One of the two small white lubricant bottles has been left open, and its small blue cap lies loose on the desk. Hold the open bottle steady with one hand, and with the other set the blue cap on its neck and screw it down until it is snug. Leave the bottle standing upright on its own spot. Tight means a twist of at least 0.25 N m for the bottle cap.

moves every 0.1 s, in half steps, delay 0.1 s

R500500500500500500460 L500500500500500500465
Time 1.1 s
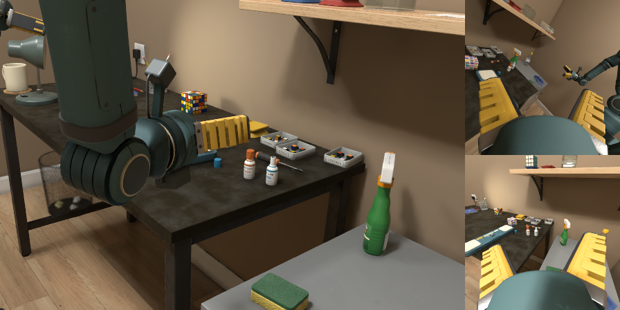C521 R490549398546507589588480456087e457463337 L389525502594507466472460413087e323452474

R505504515495500504460 L510506499501500498500
R514508536489500507460 L526514499503498495500
R523512560481500512460 L547526499505496491500
R529518577475502520465 L563534500507494488500
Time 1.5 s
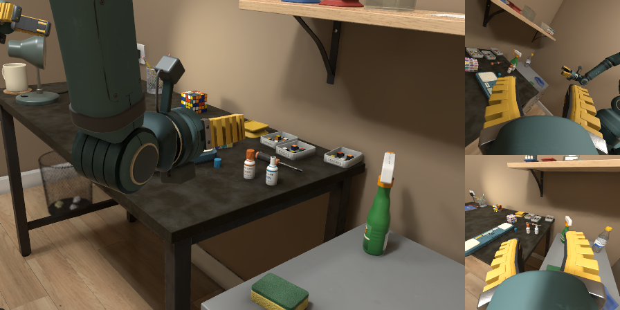C521 R492550403545514588589481458050e457463339 L393527502594505467471462412056e324454476

R534520589471502522500 L574540497506494485500
R534522592469502521500 L578544497507494483500
R535524595468502523500 L583544497509494484500
R537524596468504523500 L583546497509492484500
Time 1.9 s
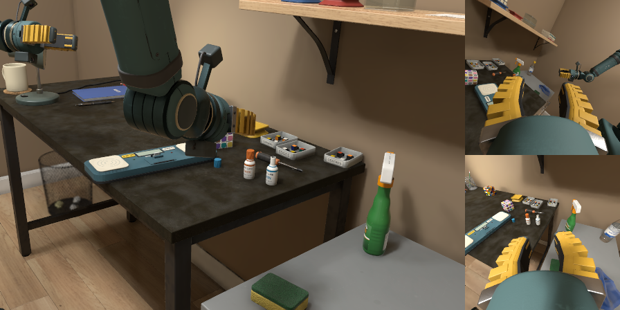C521 R499555423542539582591487460028e457461349 L410536501596495471471470409053e330462489

R536522593466504522500 L581546496509492484500
R535520595466504522500 L583546497509492484500
R535522595468504523500 L583546497507494483500
R535522595469504521500 L583544497507494483500
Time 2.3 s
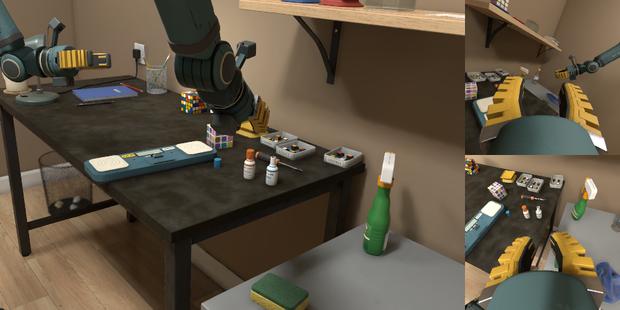C521 R507559444535564568591493460026e460463363 L428546500596485475473480406053e341477501

R538524594467504520500 L583544497510492483500
R538526594466506519500 L584546496510492483500
R535532590467506520500 L583546497509492484500
R531538585468506519500e533598582 L580544498509494484500
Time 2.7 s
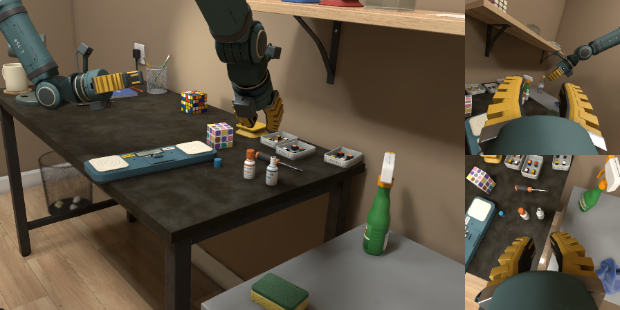C521 R516565465525584549591498458026e467475378 L446556499594474479475489404053e354494510

R532550576472504516500 L575542498508494486500
R533562566480504511500 L568538498505494487500
R523566555487504506500 L558532497505494487500
R516562537495502501500 L545526498505496491500
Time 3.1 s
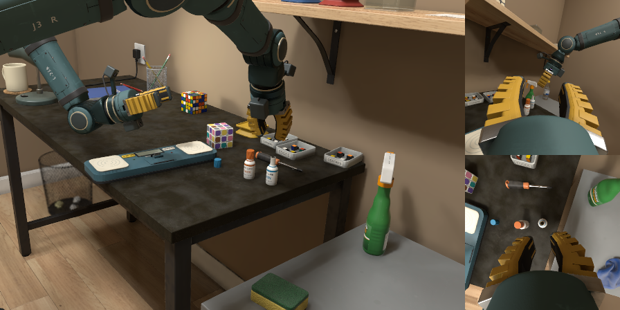C521 R522577481515594532589501455026e472498397 L462565499592465481479497402053e367511511

R512544519 L529514498503498495500
R506518506
R502502501 L500500500
hold
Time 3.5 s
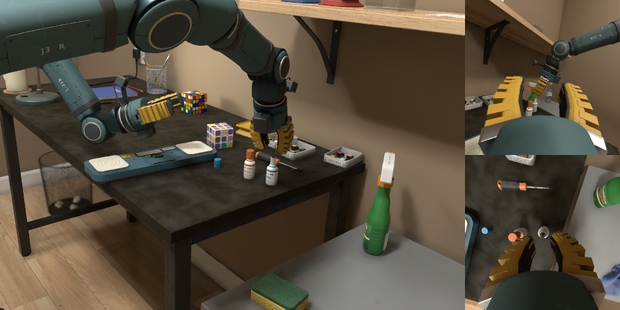C521 R524584485515594530589500455026e472510404 L467568498591462482480500402053e372518511

hold
hold
R503522506
R507546516
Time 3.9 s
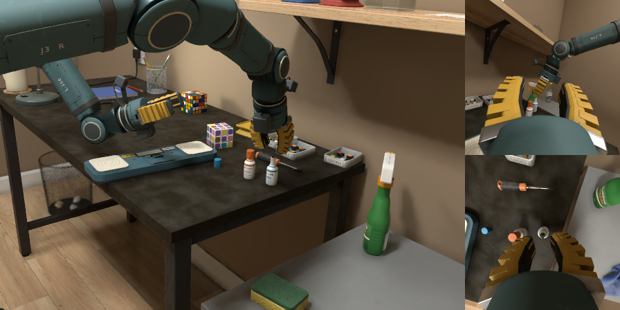C521 R524585485516594531589500455026e472510404 L467568498591462482480500402053e372518511

R509550517
R506536513
R501518505
R501506503
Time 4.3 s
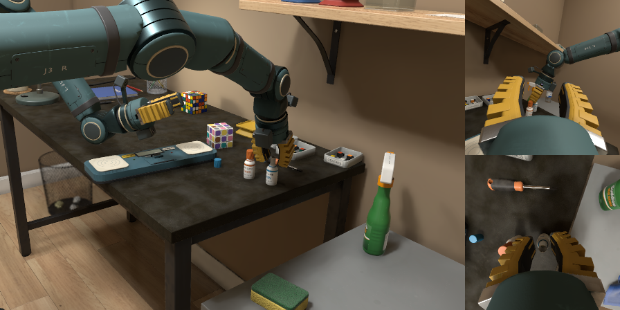C521 R525594488515594531589500455026e471520408 L467568498591463482480500402053e372518511

hold
R500500500500500500474
hold
hold
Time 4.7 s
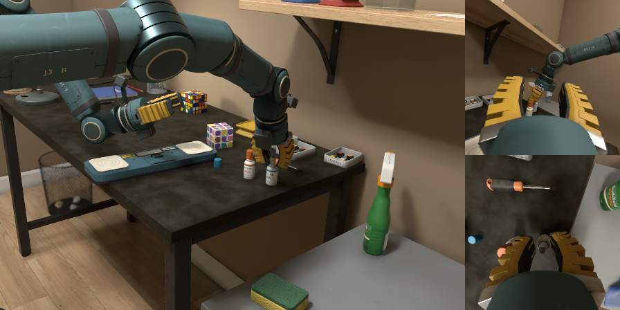C521 R526594488515594531589500455026e471521409 L467568498591463482480500402053e372518511

hold
hold
R500504500
R500500500
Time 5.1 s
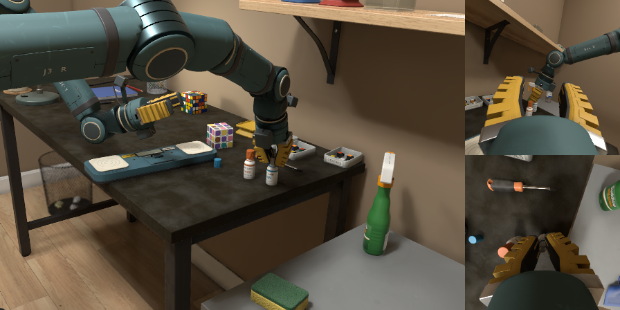C521 R526594488516594531589500455008e471521409 L467568498591463482480500402053e372518511

R498482496
R495458493
R488432493
R475416495
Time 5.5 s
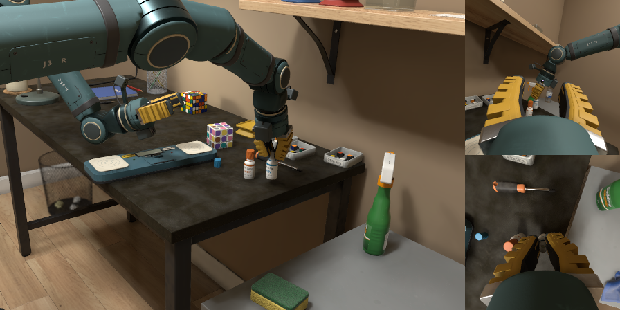C521 R525588487516594531589500455007e472516407 L467568498591463482480500402053e372518511

R455416502
R436424507
R421438516
R411450522
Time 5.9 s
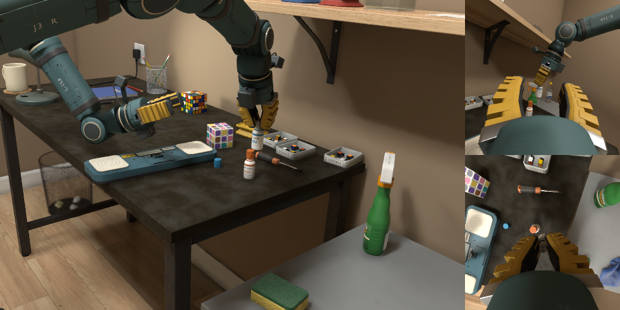C521 R514570488516594531589500455007e470499402 L467568498591462482480500402053e372518511

R407460524
R404460525
R404462525
R408468523
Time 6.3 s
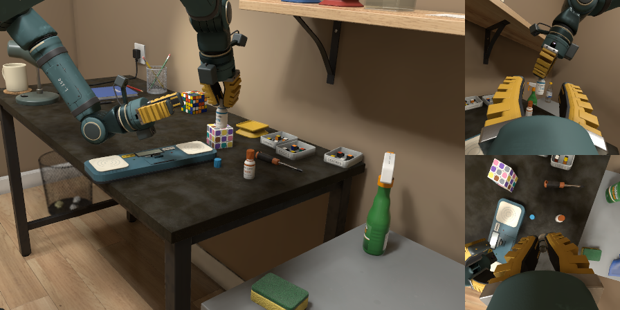C521 R493561493516594531589500455007e462486403 L467568498591462482480500402053e372518511

R408476523
R409482521
R424490516
R446496510
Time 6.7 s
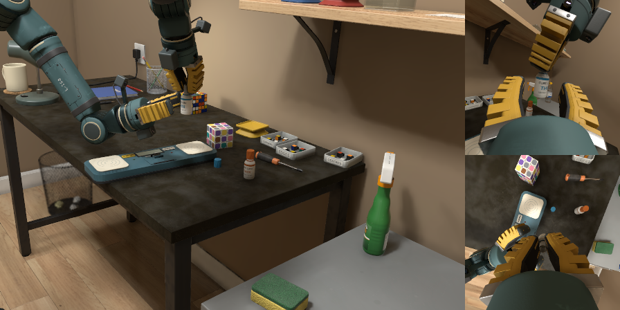C521 R473556498516594531589500455007e454477406 L467568498591462482480500402053e372518511

R474500505
hold
hold
R500500500
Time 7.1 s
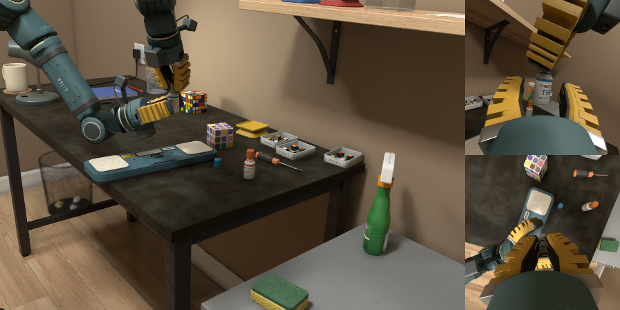C521 R468556499515594531589500455007e450476408 L467568498591463482480500402053e372518511

L500500500500500500483
L502500501
L503500499500498500464
L503500499
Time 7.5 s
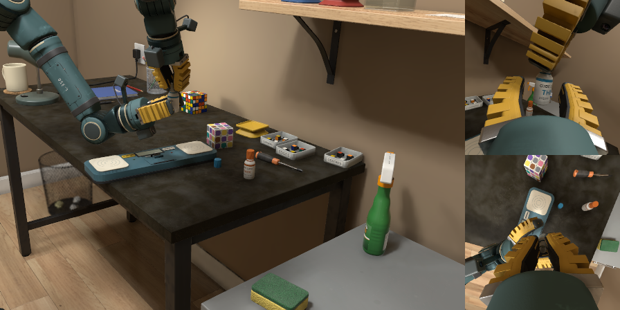C521 R468556499515594531589500455007e450476408 L467568498591463482480500402053e372518511

hold
hold
hold
hold
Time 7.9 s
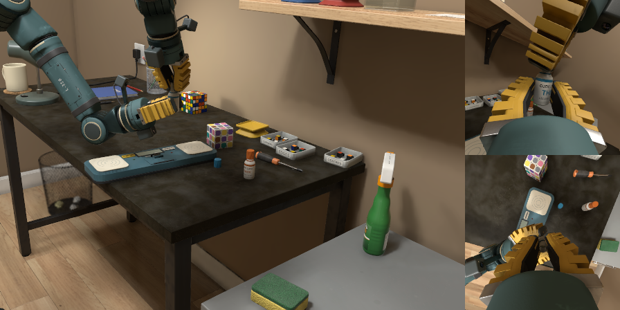C521 R468556499515594531589500455007e450476408 L468568498591462482481500402023e373518511

R500500500500500500518 L500500500500500500494
hold
hold
hold
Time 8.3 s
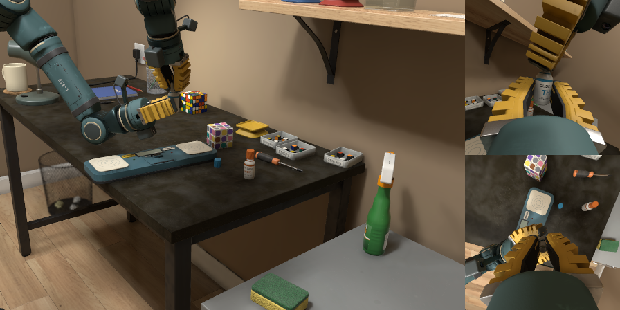C521 R468556499515594531589500455007e450476408 L468568498591462482481500402022e372518511

hold
hold
R500496500500500500504
R505472496500498500500
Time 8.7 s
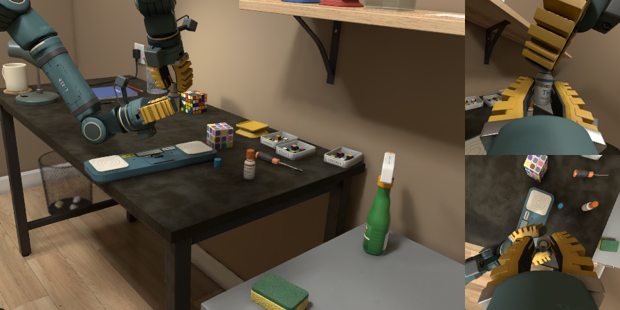C521 R468556499515594531589500455031e450476408 L468568498591462482481500402022e373518511

R516450493500494500500 L500498500500500500490
R551460495502480501500
R584492498502464504500 L500500500
R591536500502458504500
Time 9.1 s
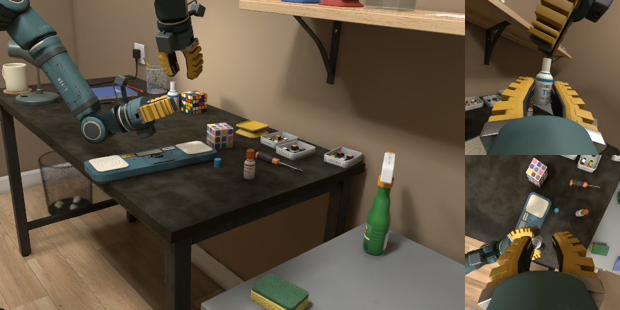C521 R476548498512594533594501465031e453475404 L467567498591462482481500402022e372518511

R576568500505456503500 L502502501500500500491
R555588502506456501500 L500500500500500500492
R543598502509456501500 L500500500500500500492
R534602506510456499500
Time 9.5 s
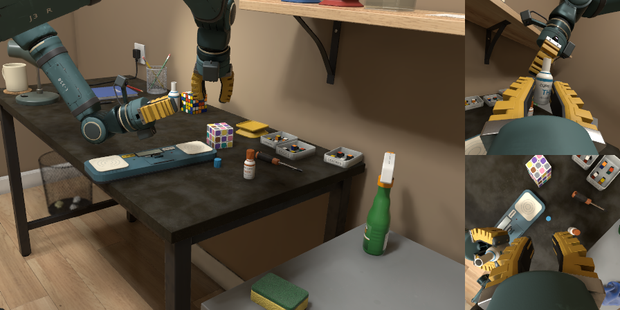C521 R491564498498593537600503497031e467493402 L468568498591463482481500402021e372518511

R528606507512456500500e525600508
R516602516513458498500e514602520
R507596523513462498500
R499578525508476498500
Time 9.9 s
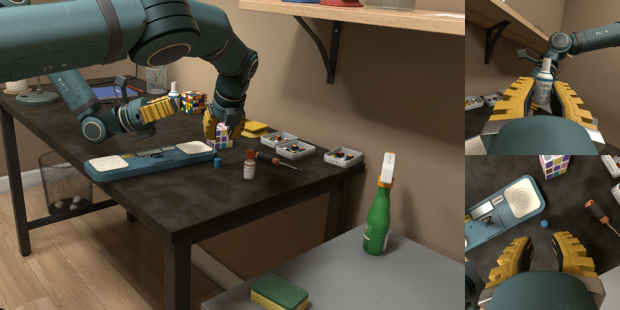C521 R496586501485589542596502530031e473515405 L468568498591463483481500402021e372518511

R494560522
R495528516
hold
hold
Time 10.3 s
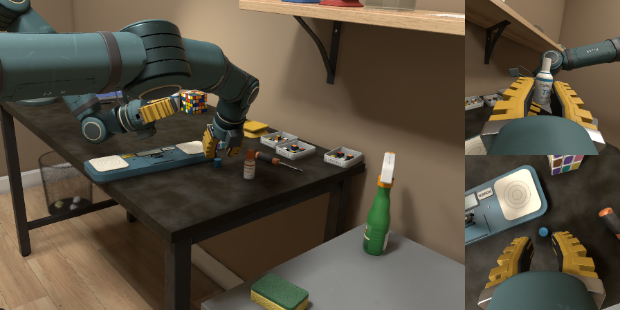C521 R495597505483589543593500537031e470529410 L468568498591463482481500402021e372518511

hold
R497520510502500501500 L500500500
R492540521
R491544523
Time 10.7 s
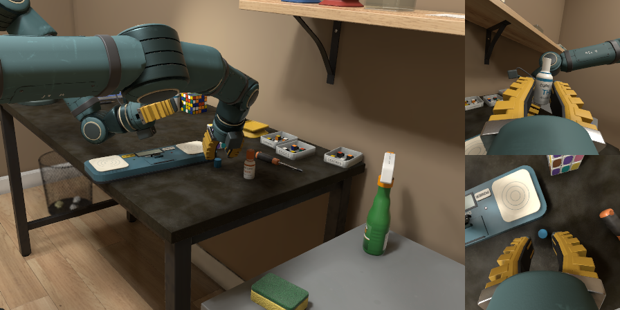C521 R495599506482588544593500537031e470530411 L467568498591463482481500402021e372518511

R494530518
R495516509
R499506502
hold
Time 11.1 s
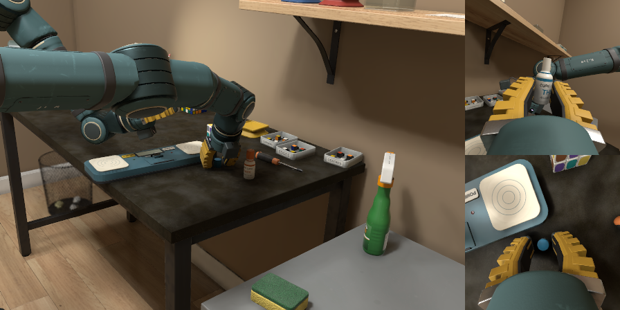C521 R494605509482588544593500537031e465538416 L468568498591463482481500402021e372518511

R500500500501500498477
hold
hold
hold
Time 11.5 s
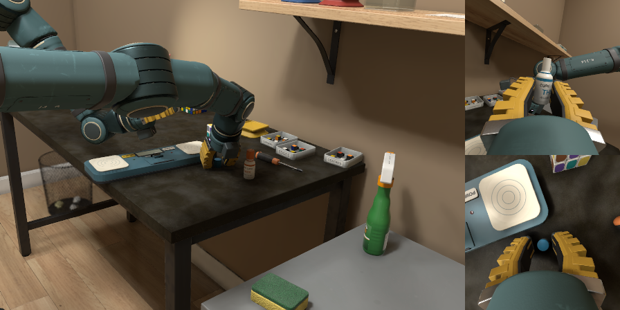C521 R494605509483588544593500537026e465537416 L468568498591463482481500402021e372518511

hold
hold
R501496498
R505476491500500500496
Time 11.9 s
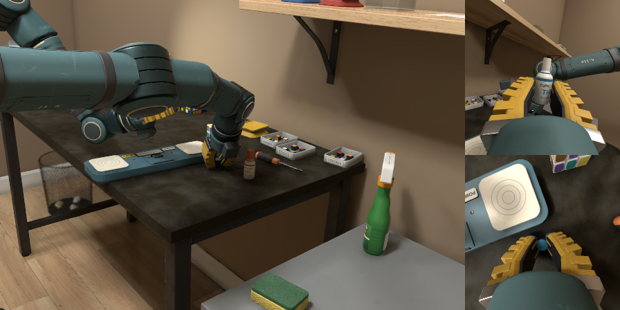C521 R494605509483588544593500537013e465537416 L468568498591463482481500402021e372518511

R507450483
R506426478500488500500
R501410478499476502500
R497402485499468502500
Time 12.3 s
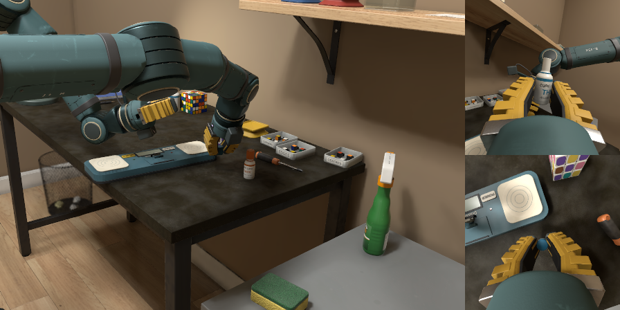C521 R495593506481588543591499542013e470529411 L468568498591463482481500402021e372518511

R492400490499466502500
R486398496500466500500
R484398500500466500500
R479400504500466500500
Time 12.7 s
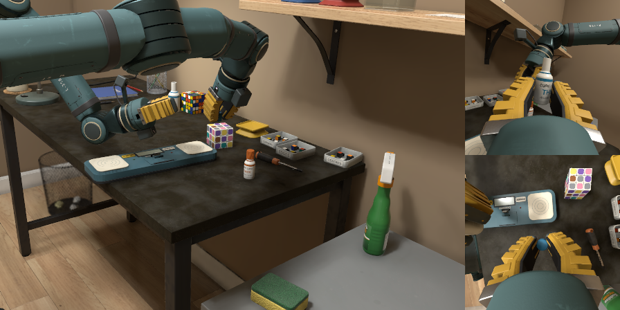C521 R493571504471588537578499563013e470520410 L468568498591463482481500402021e372518511

R475402504500466500500
R467408497499466502500
R456418488499468502500
R446450478500474500500e513446466
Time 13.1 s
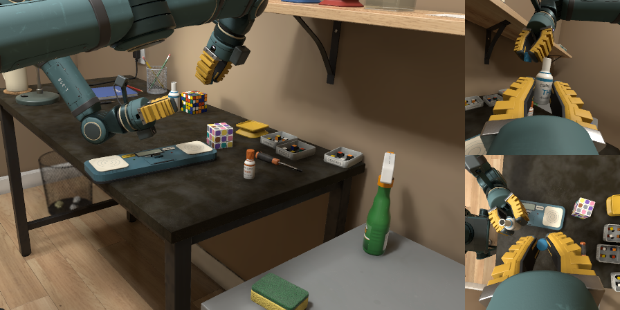C521 R486550504462588529559500581013e464513416 L468568498591463482481500402021e372518511

R441478466500480500500
R448500465499488502500
R458512473
R475518483
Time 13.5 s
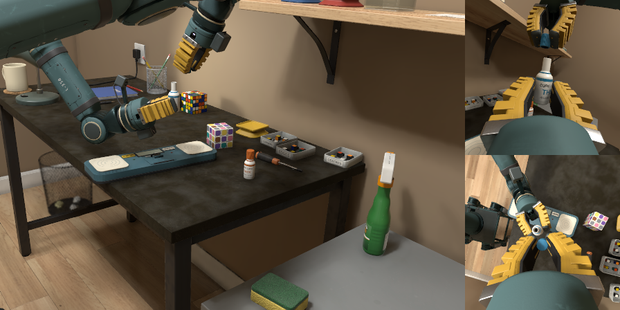C521 R474545497459588523548499588013e468503407 L468568498591463482481500402021e372518511

R492514493500500500500
R500510500
R499508502
R500504500
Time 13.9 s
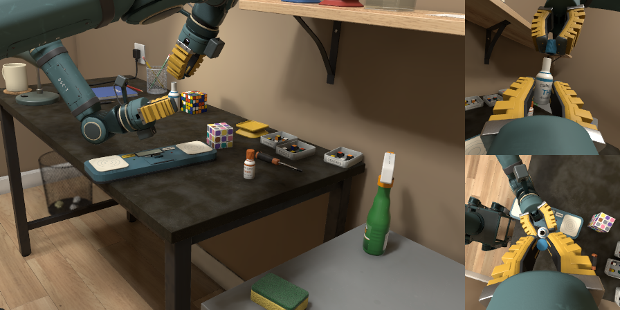C521 R472548496459588523548500588013e470502403 L468568498591463482481500402021e372518511

hold
hold
hold
R490502506
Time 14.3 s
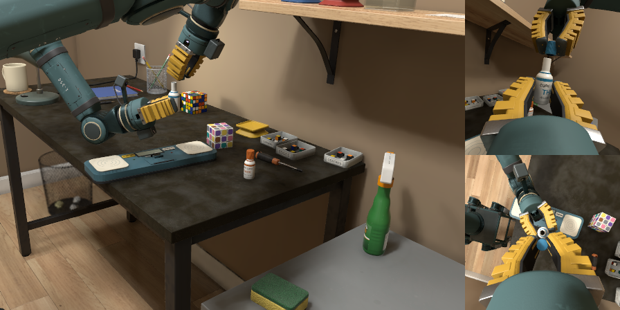C521 R472549496459588523548500588013e470502403 L468568498591463482481500402021e372518511

R480502511
R480504511
R487506506
R494508503
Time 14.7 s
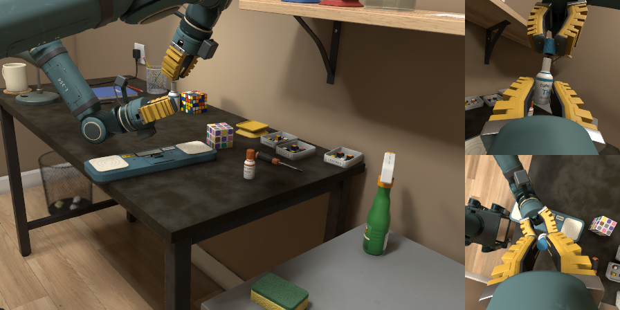C521 R469549498459588523548500588013e469502404 L467568498591463482481500402021e372518511

R499506502
R500506500
R500508500
R500508500
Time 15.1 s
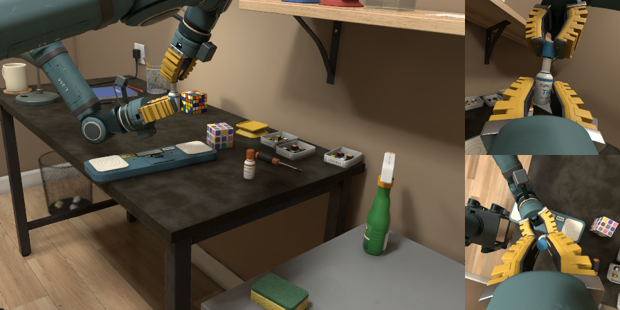C521 R468551498459588523548500588013e469503405 L468568498591463482481500402021e372518511

R500508500
hold
hold
R500500500
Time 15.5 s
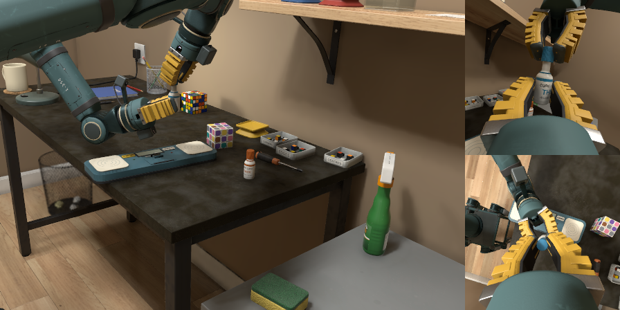C521 R468552498459588523548500588013e470503405 L468568498591463482481500402021e372518511

hold
R500502500
R500508500
R500514500499500497500
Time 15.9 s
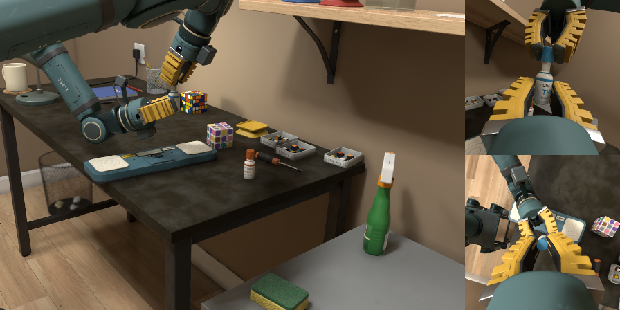C521 R468552498459588523548499588013e470503405 L468568498591463482481500402021e372518511

R500510500494500487500
R500504500486500476500
R497502501483500469500
R500502500483500469500
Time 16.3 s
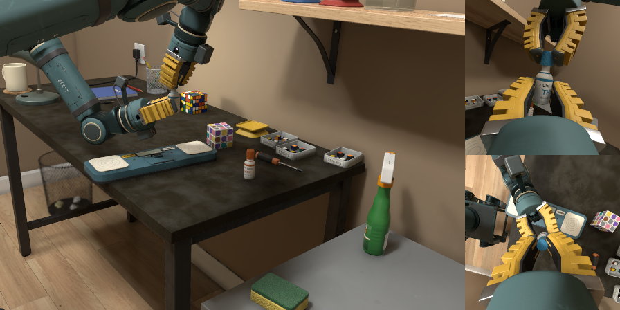C521 R468554498470594517548500588013e468501407 L467568498591462483481500402021e372519511

R500502500485500470500
R500502500483500469500
R497502501483500469500
R499504502485508470500
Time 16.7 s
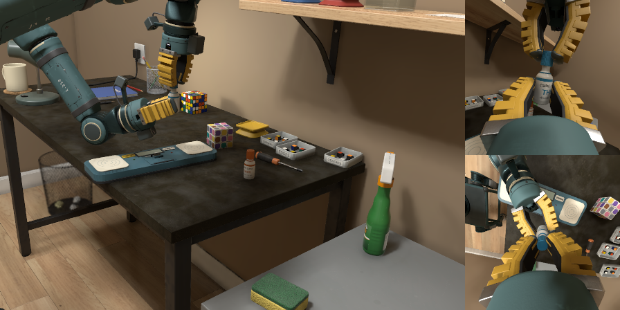C521 R468553498492599505548499588013e461496412 L467568498591462483481500402021e372519511

R500504500489548482500
R501504498497588494500
R501504498501606498500e484484507
R501504498503610499500
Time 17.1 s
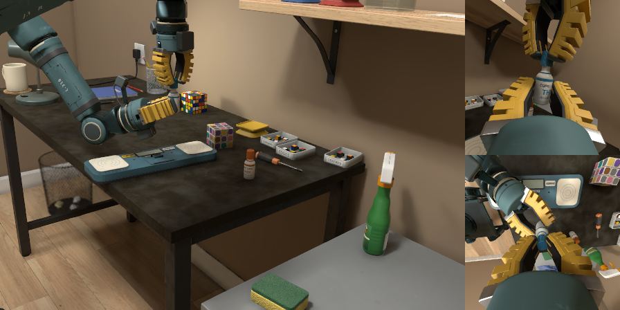C521 R468553498502600500581498558012e456492415 L467568498591463482481500402021e372519511

R499504497503610499500
R499506497503610499490
R498506499503610499500
R498504499503610499500
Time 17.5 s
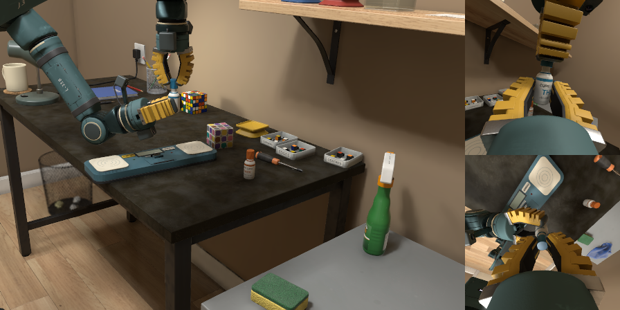C521 R468554498503600500598497480012e453489416 L468568498591463482481500402021e372518511

R498504499503612499500e480484507 L500498500500500500500
R498504499503612499500
R498506499502614501500
R498506499502610501500
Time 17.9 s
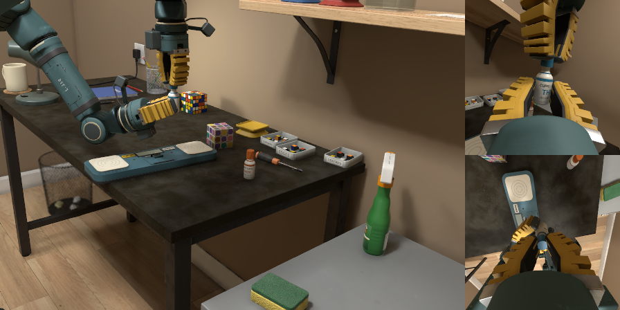C521 R468553498503600500551498414011e449486418 L467568498591463482481500402021e372518511

R498506499503612499500
R498506499503612499500e491494504 L502496501
R497506501503610499500e500502500
R500508500503614499500
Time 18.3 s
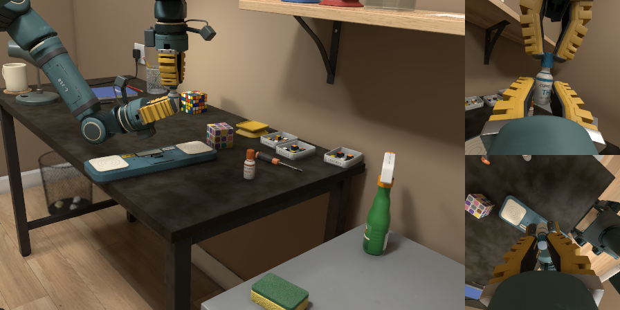C521 R468553498503600500470501405010e446484419 L467568498591463482481501402021e372519511

R498508499504610500500e502502501
R497506501504612500500e499500502
R498506499502614501500
R499506502502604501517
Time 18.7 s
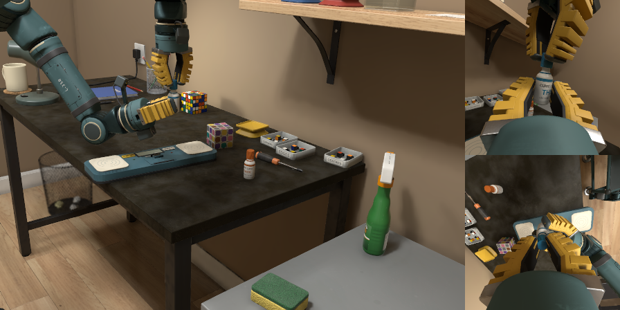C521 R468554498503600500409503458010e446484419 L467568498591463482481501402021e372519511

R497506501502566501500
hold
R498506499500504500500
hold
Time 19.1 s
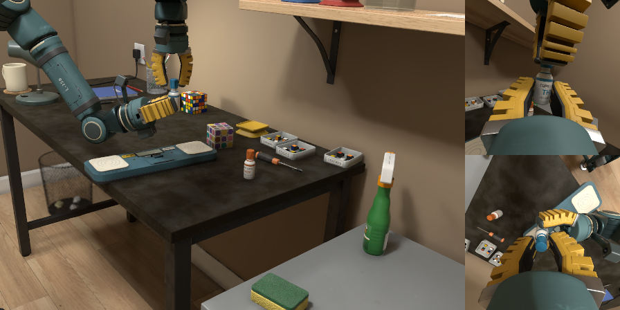C521 R468554498502600499400502496025e444483420 L468567498591462482481500402021e372518511

hold
hold
hold
R503500502501454503500
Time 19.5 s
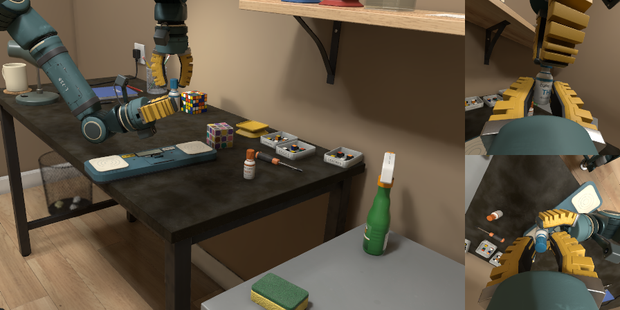C521 R467555498503600499400503496025e444483420 L468568498591463482481500402021e372518511

R506500501500408507500e535522488
R505502499500394504500
R503500499500390500500
R498500499500392500500
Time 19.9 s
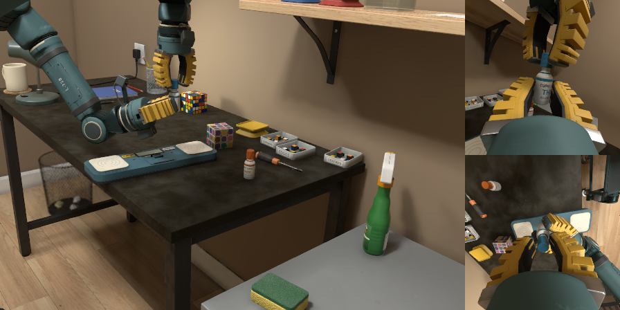C521 R468555498500600500423500437025e449486418 L468568498591463482481500402021e372518511

R500500500500392500500
R502500501500390500500
R500500500500390500500
R500500500500392500500
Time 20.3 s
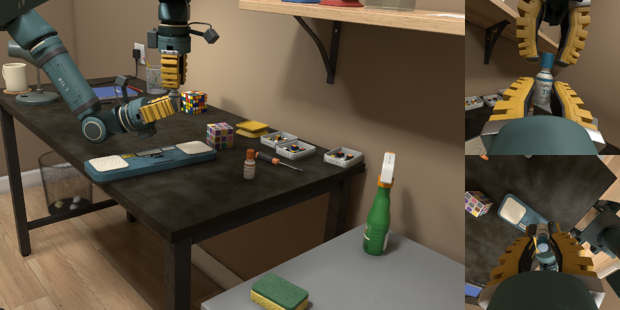C521 R468554498500600500494500400025e453489417 L468568498591463482481500402021e372518511

R501502498500390500500
R500500500500390500500
R500500500500392500500
R500500500500392500500
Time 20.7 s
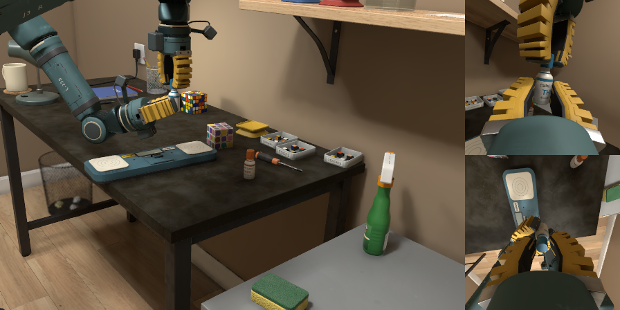C521 R468554498500600500570500428025e456492416 L468568498591463482481500402021e372518511

R500502500500392500500
R499500502500392500500
R500498500500392500500
R500500500500392500500
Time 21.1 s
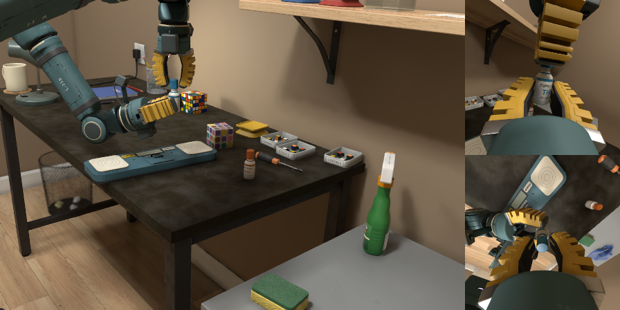C521 R468554498500600500600500502025e458496415 L468568498591463482481500402021e372518511

R500502500500392500500
R500500500500392500500
R500500500500392500500
R500500500499390502500
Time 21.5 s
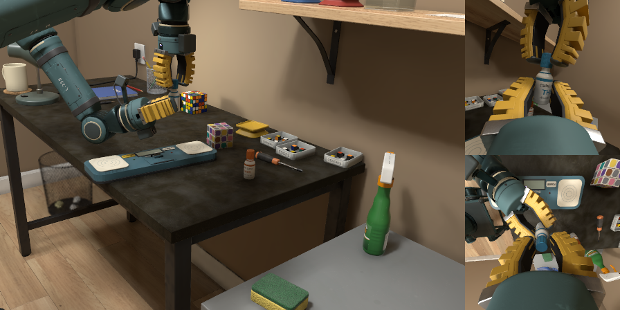C521 R468554498500600500567500575025e460499414 L468568498591463482481500402021e372518511

R500500500499390502500
R500500500500390500500
R500500500500392500500
R500500500500390500500
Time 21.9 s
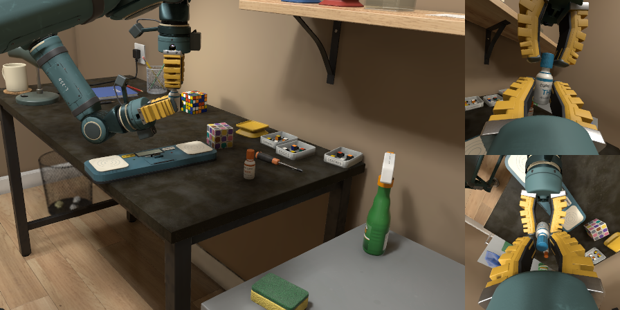C521 R468554498500600500490500600025e462502414 L468568498591463482481500402021e372518511

R500500500500390500500
R500500500500390500500
R500502500500400500475
R500502500500436500500
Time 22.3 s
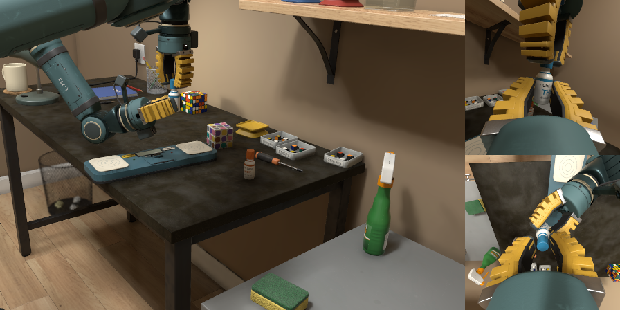C521 R468554498500600500421500561025e463504414 L468568498591463482481500402021e372518511

hold
hold
R500498500500500500500
R500500500
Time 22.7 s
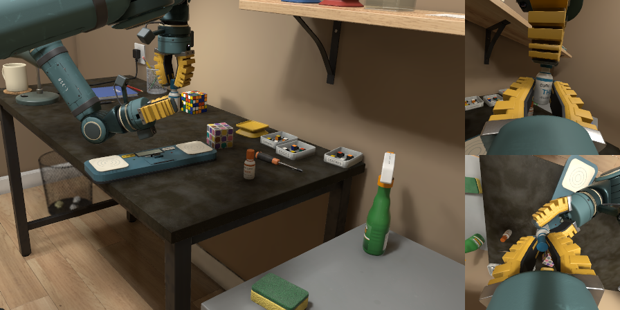C521 R468554498500600500411500545010e463505414 L468568498591463482481500402021e373518511

hold
hold
R500502500500546500500
R500502500500592500500
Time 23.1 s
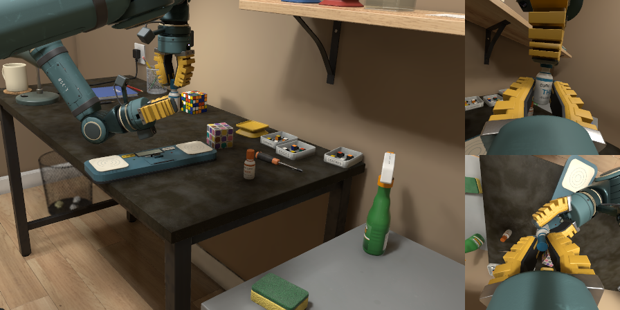C521 R468554498500600500412500548010e463505414 L468568498591463482481500402021e372518511

R500502500500608500500
R500502500500608500500
R500502500501610498500
R500502500501610498500
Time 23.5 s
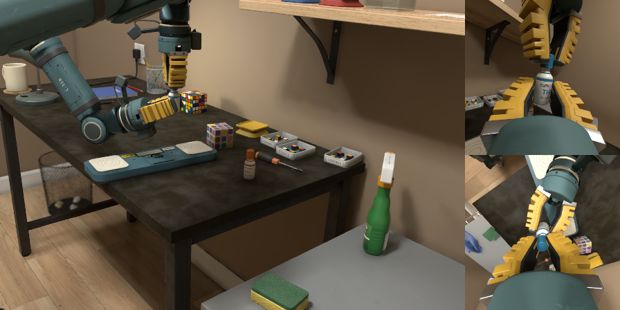C521 R468555498499600500475500597010e462503414 L468568498591463482481500402021e373518511

R500502500500608500500
R500502500498612499500
R500502500498610499500
R500502500499608497500
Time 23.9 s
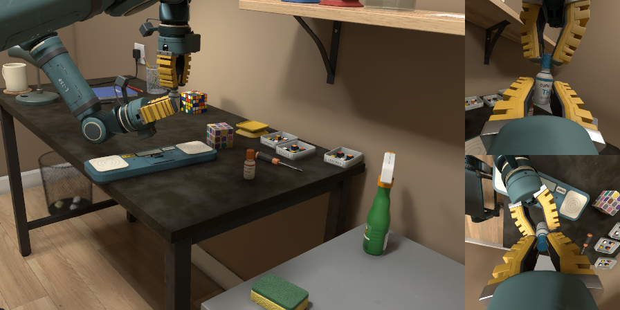C521 R468555498499600500555501584010e461500414 L468568498591462482481500402021e373519511

R502502501501608498500
R500502500500610500500
R500502500500610500500
R500502500498610499500
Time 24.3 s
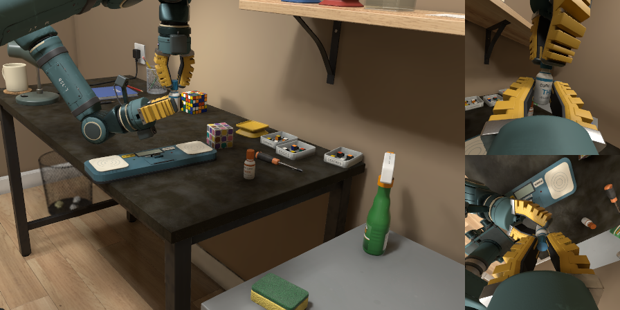C521 R468555498499600500598501518010e460498414 L468568498591463482481500402021e373518511

R502502501498610499500e484482507
R501502503501608498500
R500502500501608498500
R500502500500610500500
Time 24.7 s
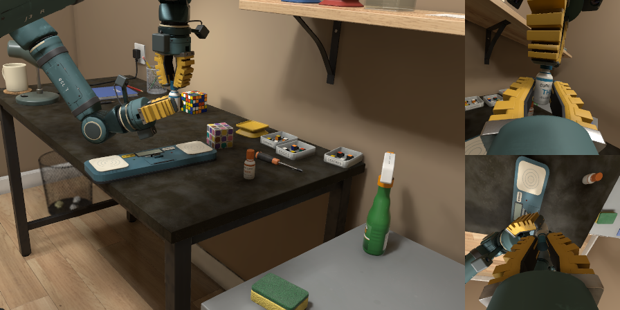C521 R468555498500600500579500439010e457494416 L468568499591463482481500402021e373518511

R502502501498608499500
R502502501499610497500
R500502500501610498500
R500502500500610500500
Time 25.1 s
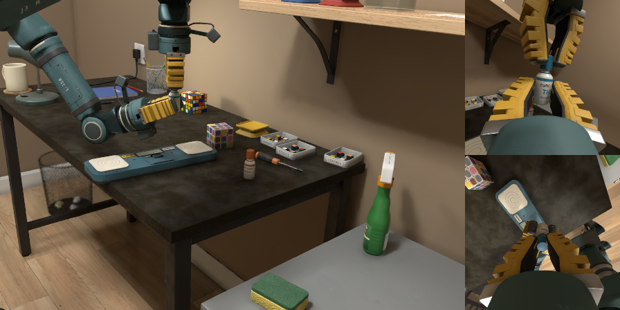C521 R468555498500600500509500400009e454491416 L468568498591463482481500402021e373518511

R500502500498608499500
R500502500498608499500
R500502500500610500500
R500502500500612500500
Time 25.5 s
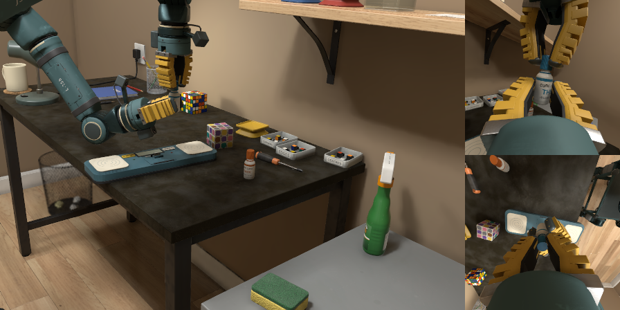C521 R468555498499600500434500425009e452489417 L468568498591463482481500402021e373518511

R502502501498612499500
R500502500498602499500
R500502500500566500500
R499502502500526500500
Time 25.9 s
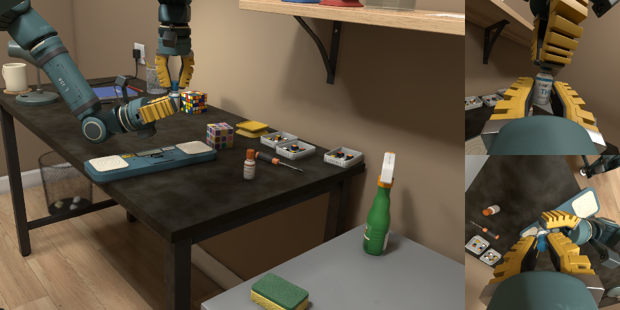C521 R468555498500600500400500491010e448486419 L467568498591463481480500402021e373518511

R499502502
hold
R500500500500502500520
hold
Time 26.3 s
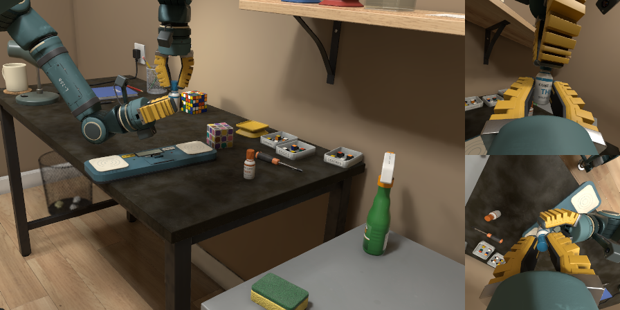C521 R468555498500600500400500496010e448486419 L467568498591462482480500402021e373518511

hold
hold
hold
hold
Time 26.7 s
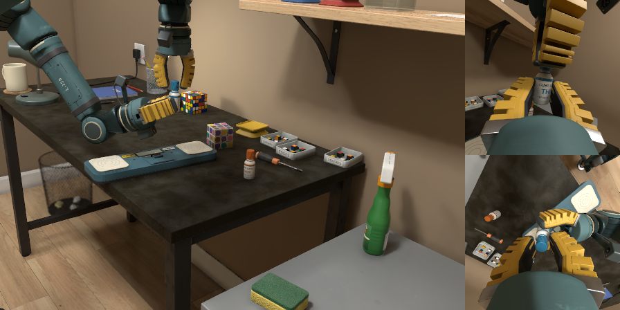C521 R468555498500600500400500496028e448486419 L468568498591463482481500402021e373518511

R500500500
hold
hold
R503502499513500501500e504482481
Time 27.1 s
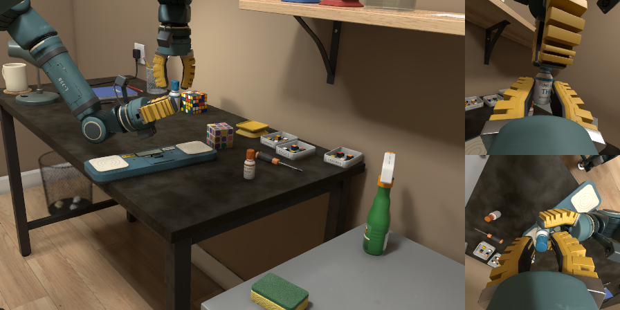C521 R468555498500600500400500496028e448486419 L468568498591463482481500402021e373518511

R504502498527500504500
R505500496532500505500
R501498498531500506500
R500500500531500506500
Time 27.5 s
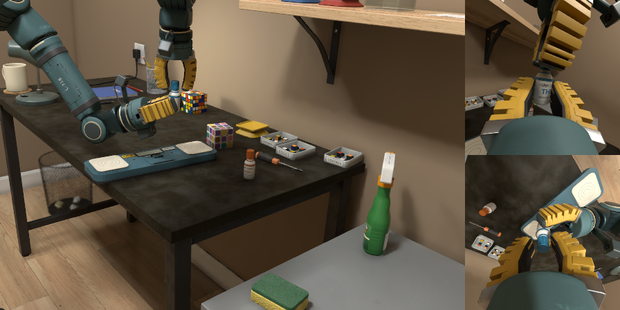C521 R469556498497598518400498496028e451481413 L468568498591463482481500402021e372518511

R501500498529500505500
R501500498519502504500
hold
R499500502
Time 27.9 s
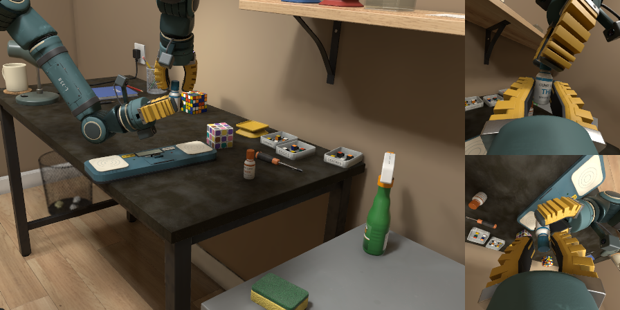C521 R469556498494594535400495496028e455478405 L468568498591463482481500402021e372518511

R498500499500500500481
hold
R500500500
hold
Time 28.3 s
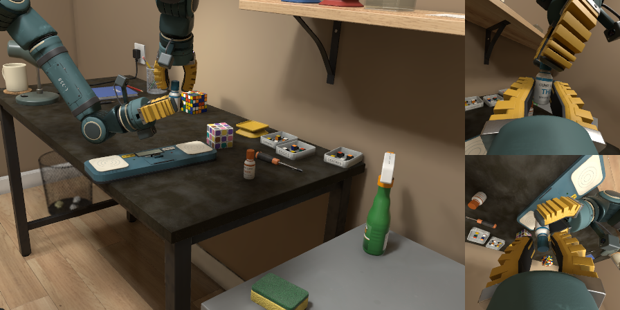C521 R469556498494593535400495497028e455478404 L468568498591463482481500402021e372518511

hold
hold
L500500500500500500531
R500500500500500500495
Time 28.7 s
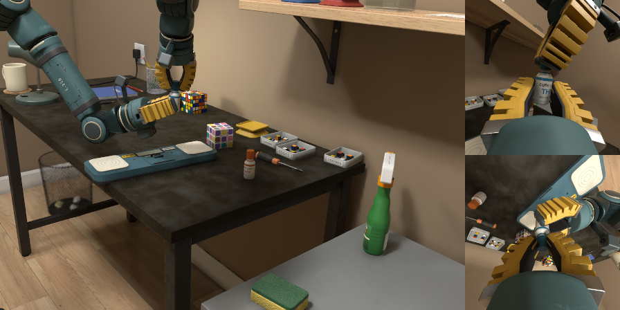C521 R469556498494593535400495496013e455478404 L468568498591463482481500402021e372518511

R500500500500500500504
R500500500500500500504
hold
hold
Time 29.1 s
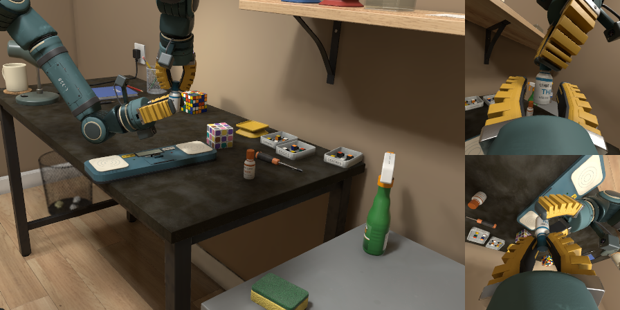C521 R469556498494593535400495496013e455478404 L468568498591463482481500402047e372518511

R504500500
R525500496
R550502490 L498500499
R575510483500504500500 L490498501
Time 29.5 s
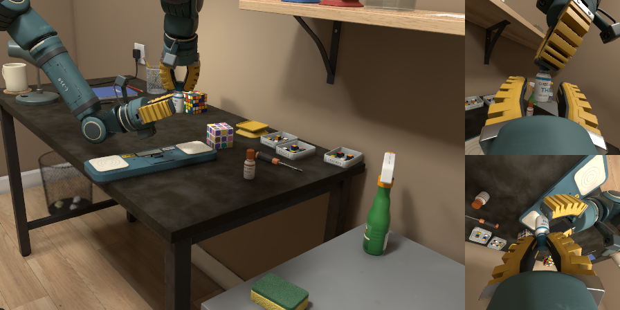C521 R473556497494593535400495496013e456479404 L468568498591463482481500402047e372518511

R590516481499506497500 L482494503
R596524478499508497500 L474490505
R597534476499510497500 L469490505
R596538475499512497500 L468490507
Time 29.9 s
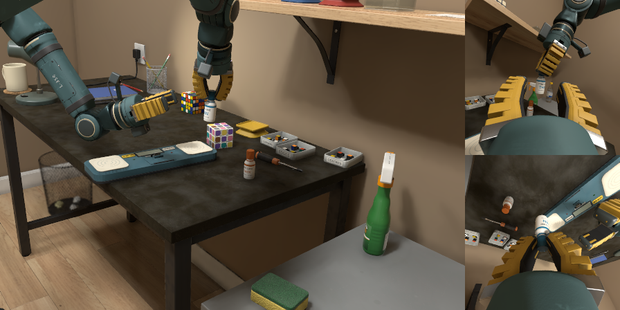C521 R492560493497594535400496501013e463485402 L463566499591463482481500402047e370516511

R593540476500510496500e535554492 L471490506
R592542477500510496500e534560494 L476492505
R592546477499510497500e530570501 L485494503
R579562484499510497500e524578507 L492496502
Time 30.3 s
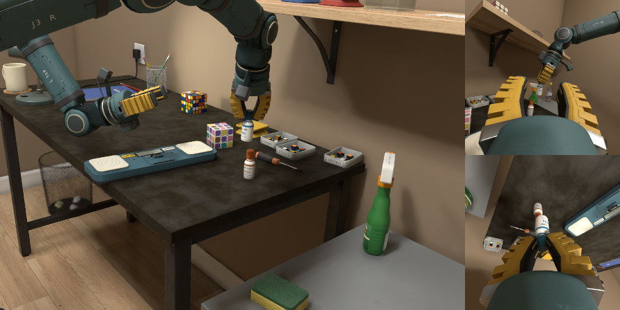C521 R513569487502594534400498509013e470497401 L457564500591463482481500402047e365513512

R563578491499510497500e514582513
R539578500499508497500
R519574507
R505560507
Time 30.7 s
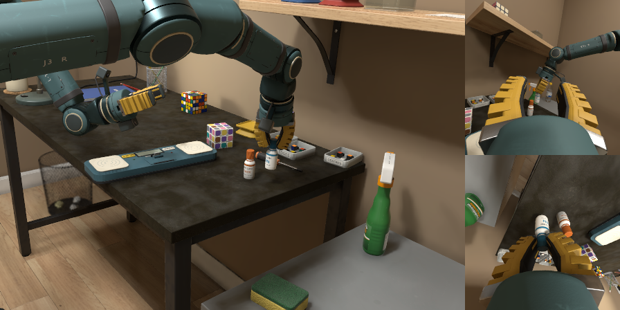C521 R525585486505594533401499515013e473515404 L457564501591463482481500402047e364512512

R501542505
R501524503
R499514502500500500515
hold
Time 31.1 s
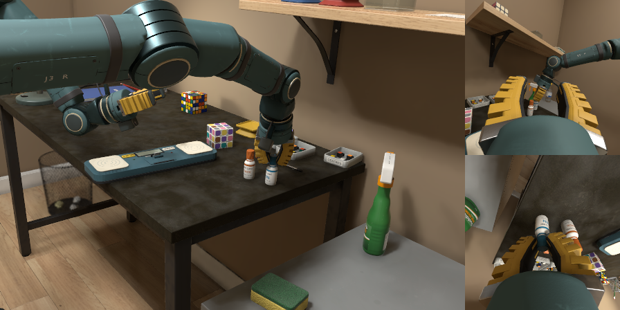C521 R525593487505594534401500515013e472523407 L457564501591463482481500402047e364512512

R500504500
hold
hold
hold
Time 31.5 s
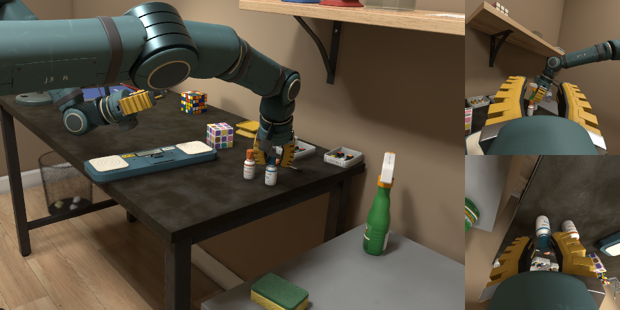C521 R525594487505594533401500515027e472524407 L457564501591463482481500402047e364512512

hold
hold
hold
hold
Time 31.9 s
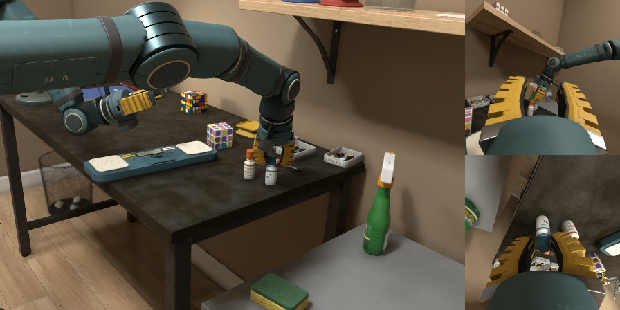C521 R525594487505594533401500515027e472524407 L457564501591463482481500402047e364512512

hold
hold
R499482495
R496464486
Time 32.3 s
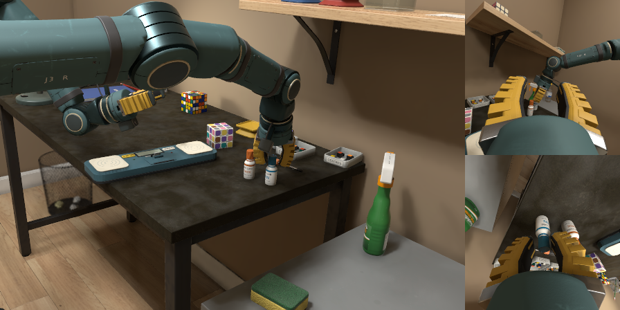C521 R525593487505594533401500515027e472524407 L457564501591463482481500402047e364512512

R493444477499500495500
R486436469495502488523
R472436461491504483500
R462442455489504480500
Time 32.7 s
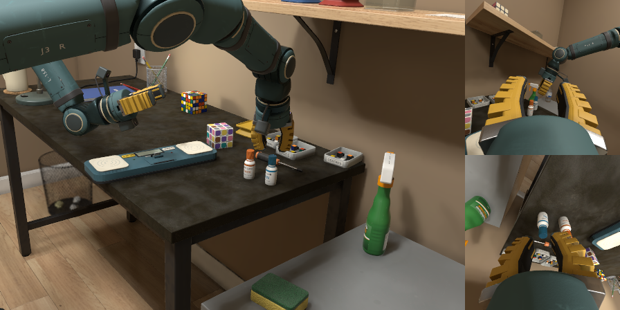C521 R523581481511594531402506516028e474509401 L457564501591463482481500402047e364512512

R461454459489502482500
R468466467492502486500
R482484483495502493500
R494494494
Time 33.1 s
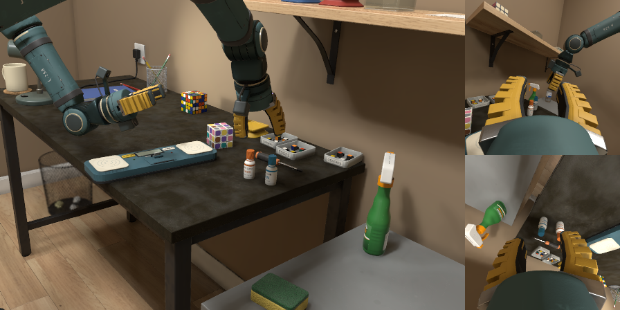C521 R515572473524594525404520518052e468488395 L457564501591463482481500402047e365512512

hold
hold
hold
hold
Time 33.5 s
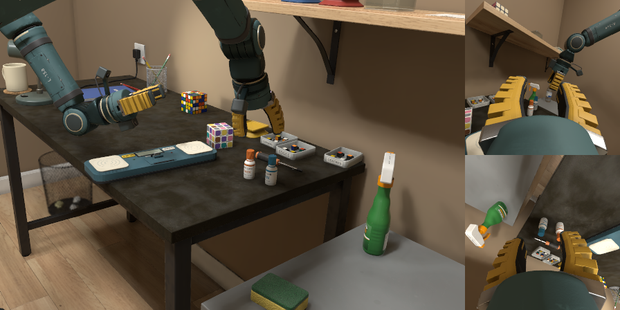C521 R515572473524594524404520518052e467486395 L457564501591463482481500402047e364512512

hold
hold
hold
hold
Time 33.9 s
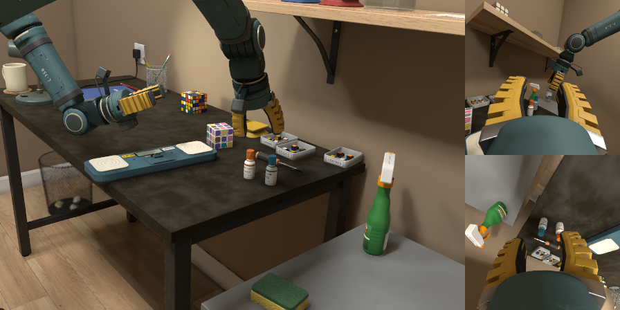C521 R515572473524594524404520518052e467486395 L457564501591463482481500402047e364512512

hold
hold
hold
hold
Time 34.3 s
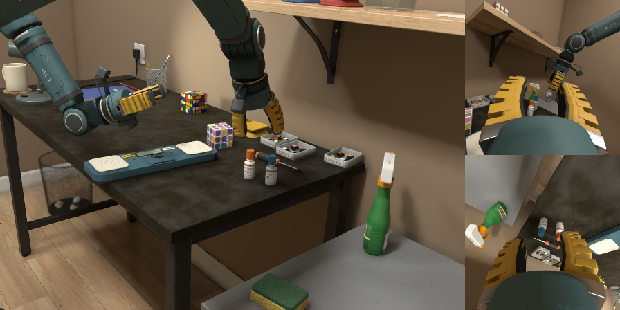C521 R515572473524594524404520518052e467486395 L457564501591463482481500402047e364512512

done
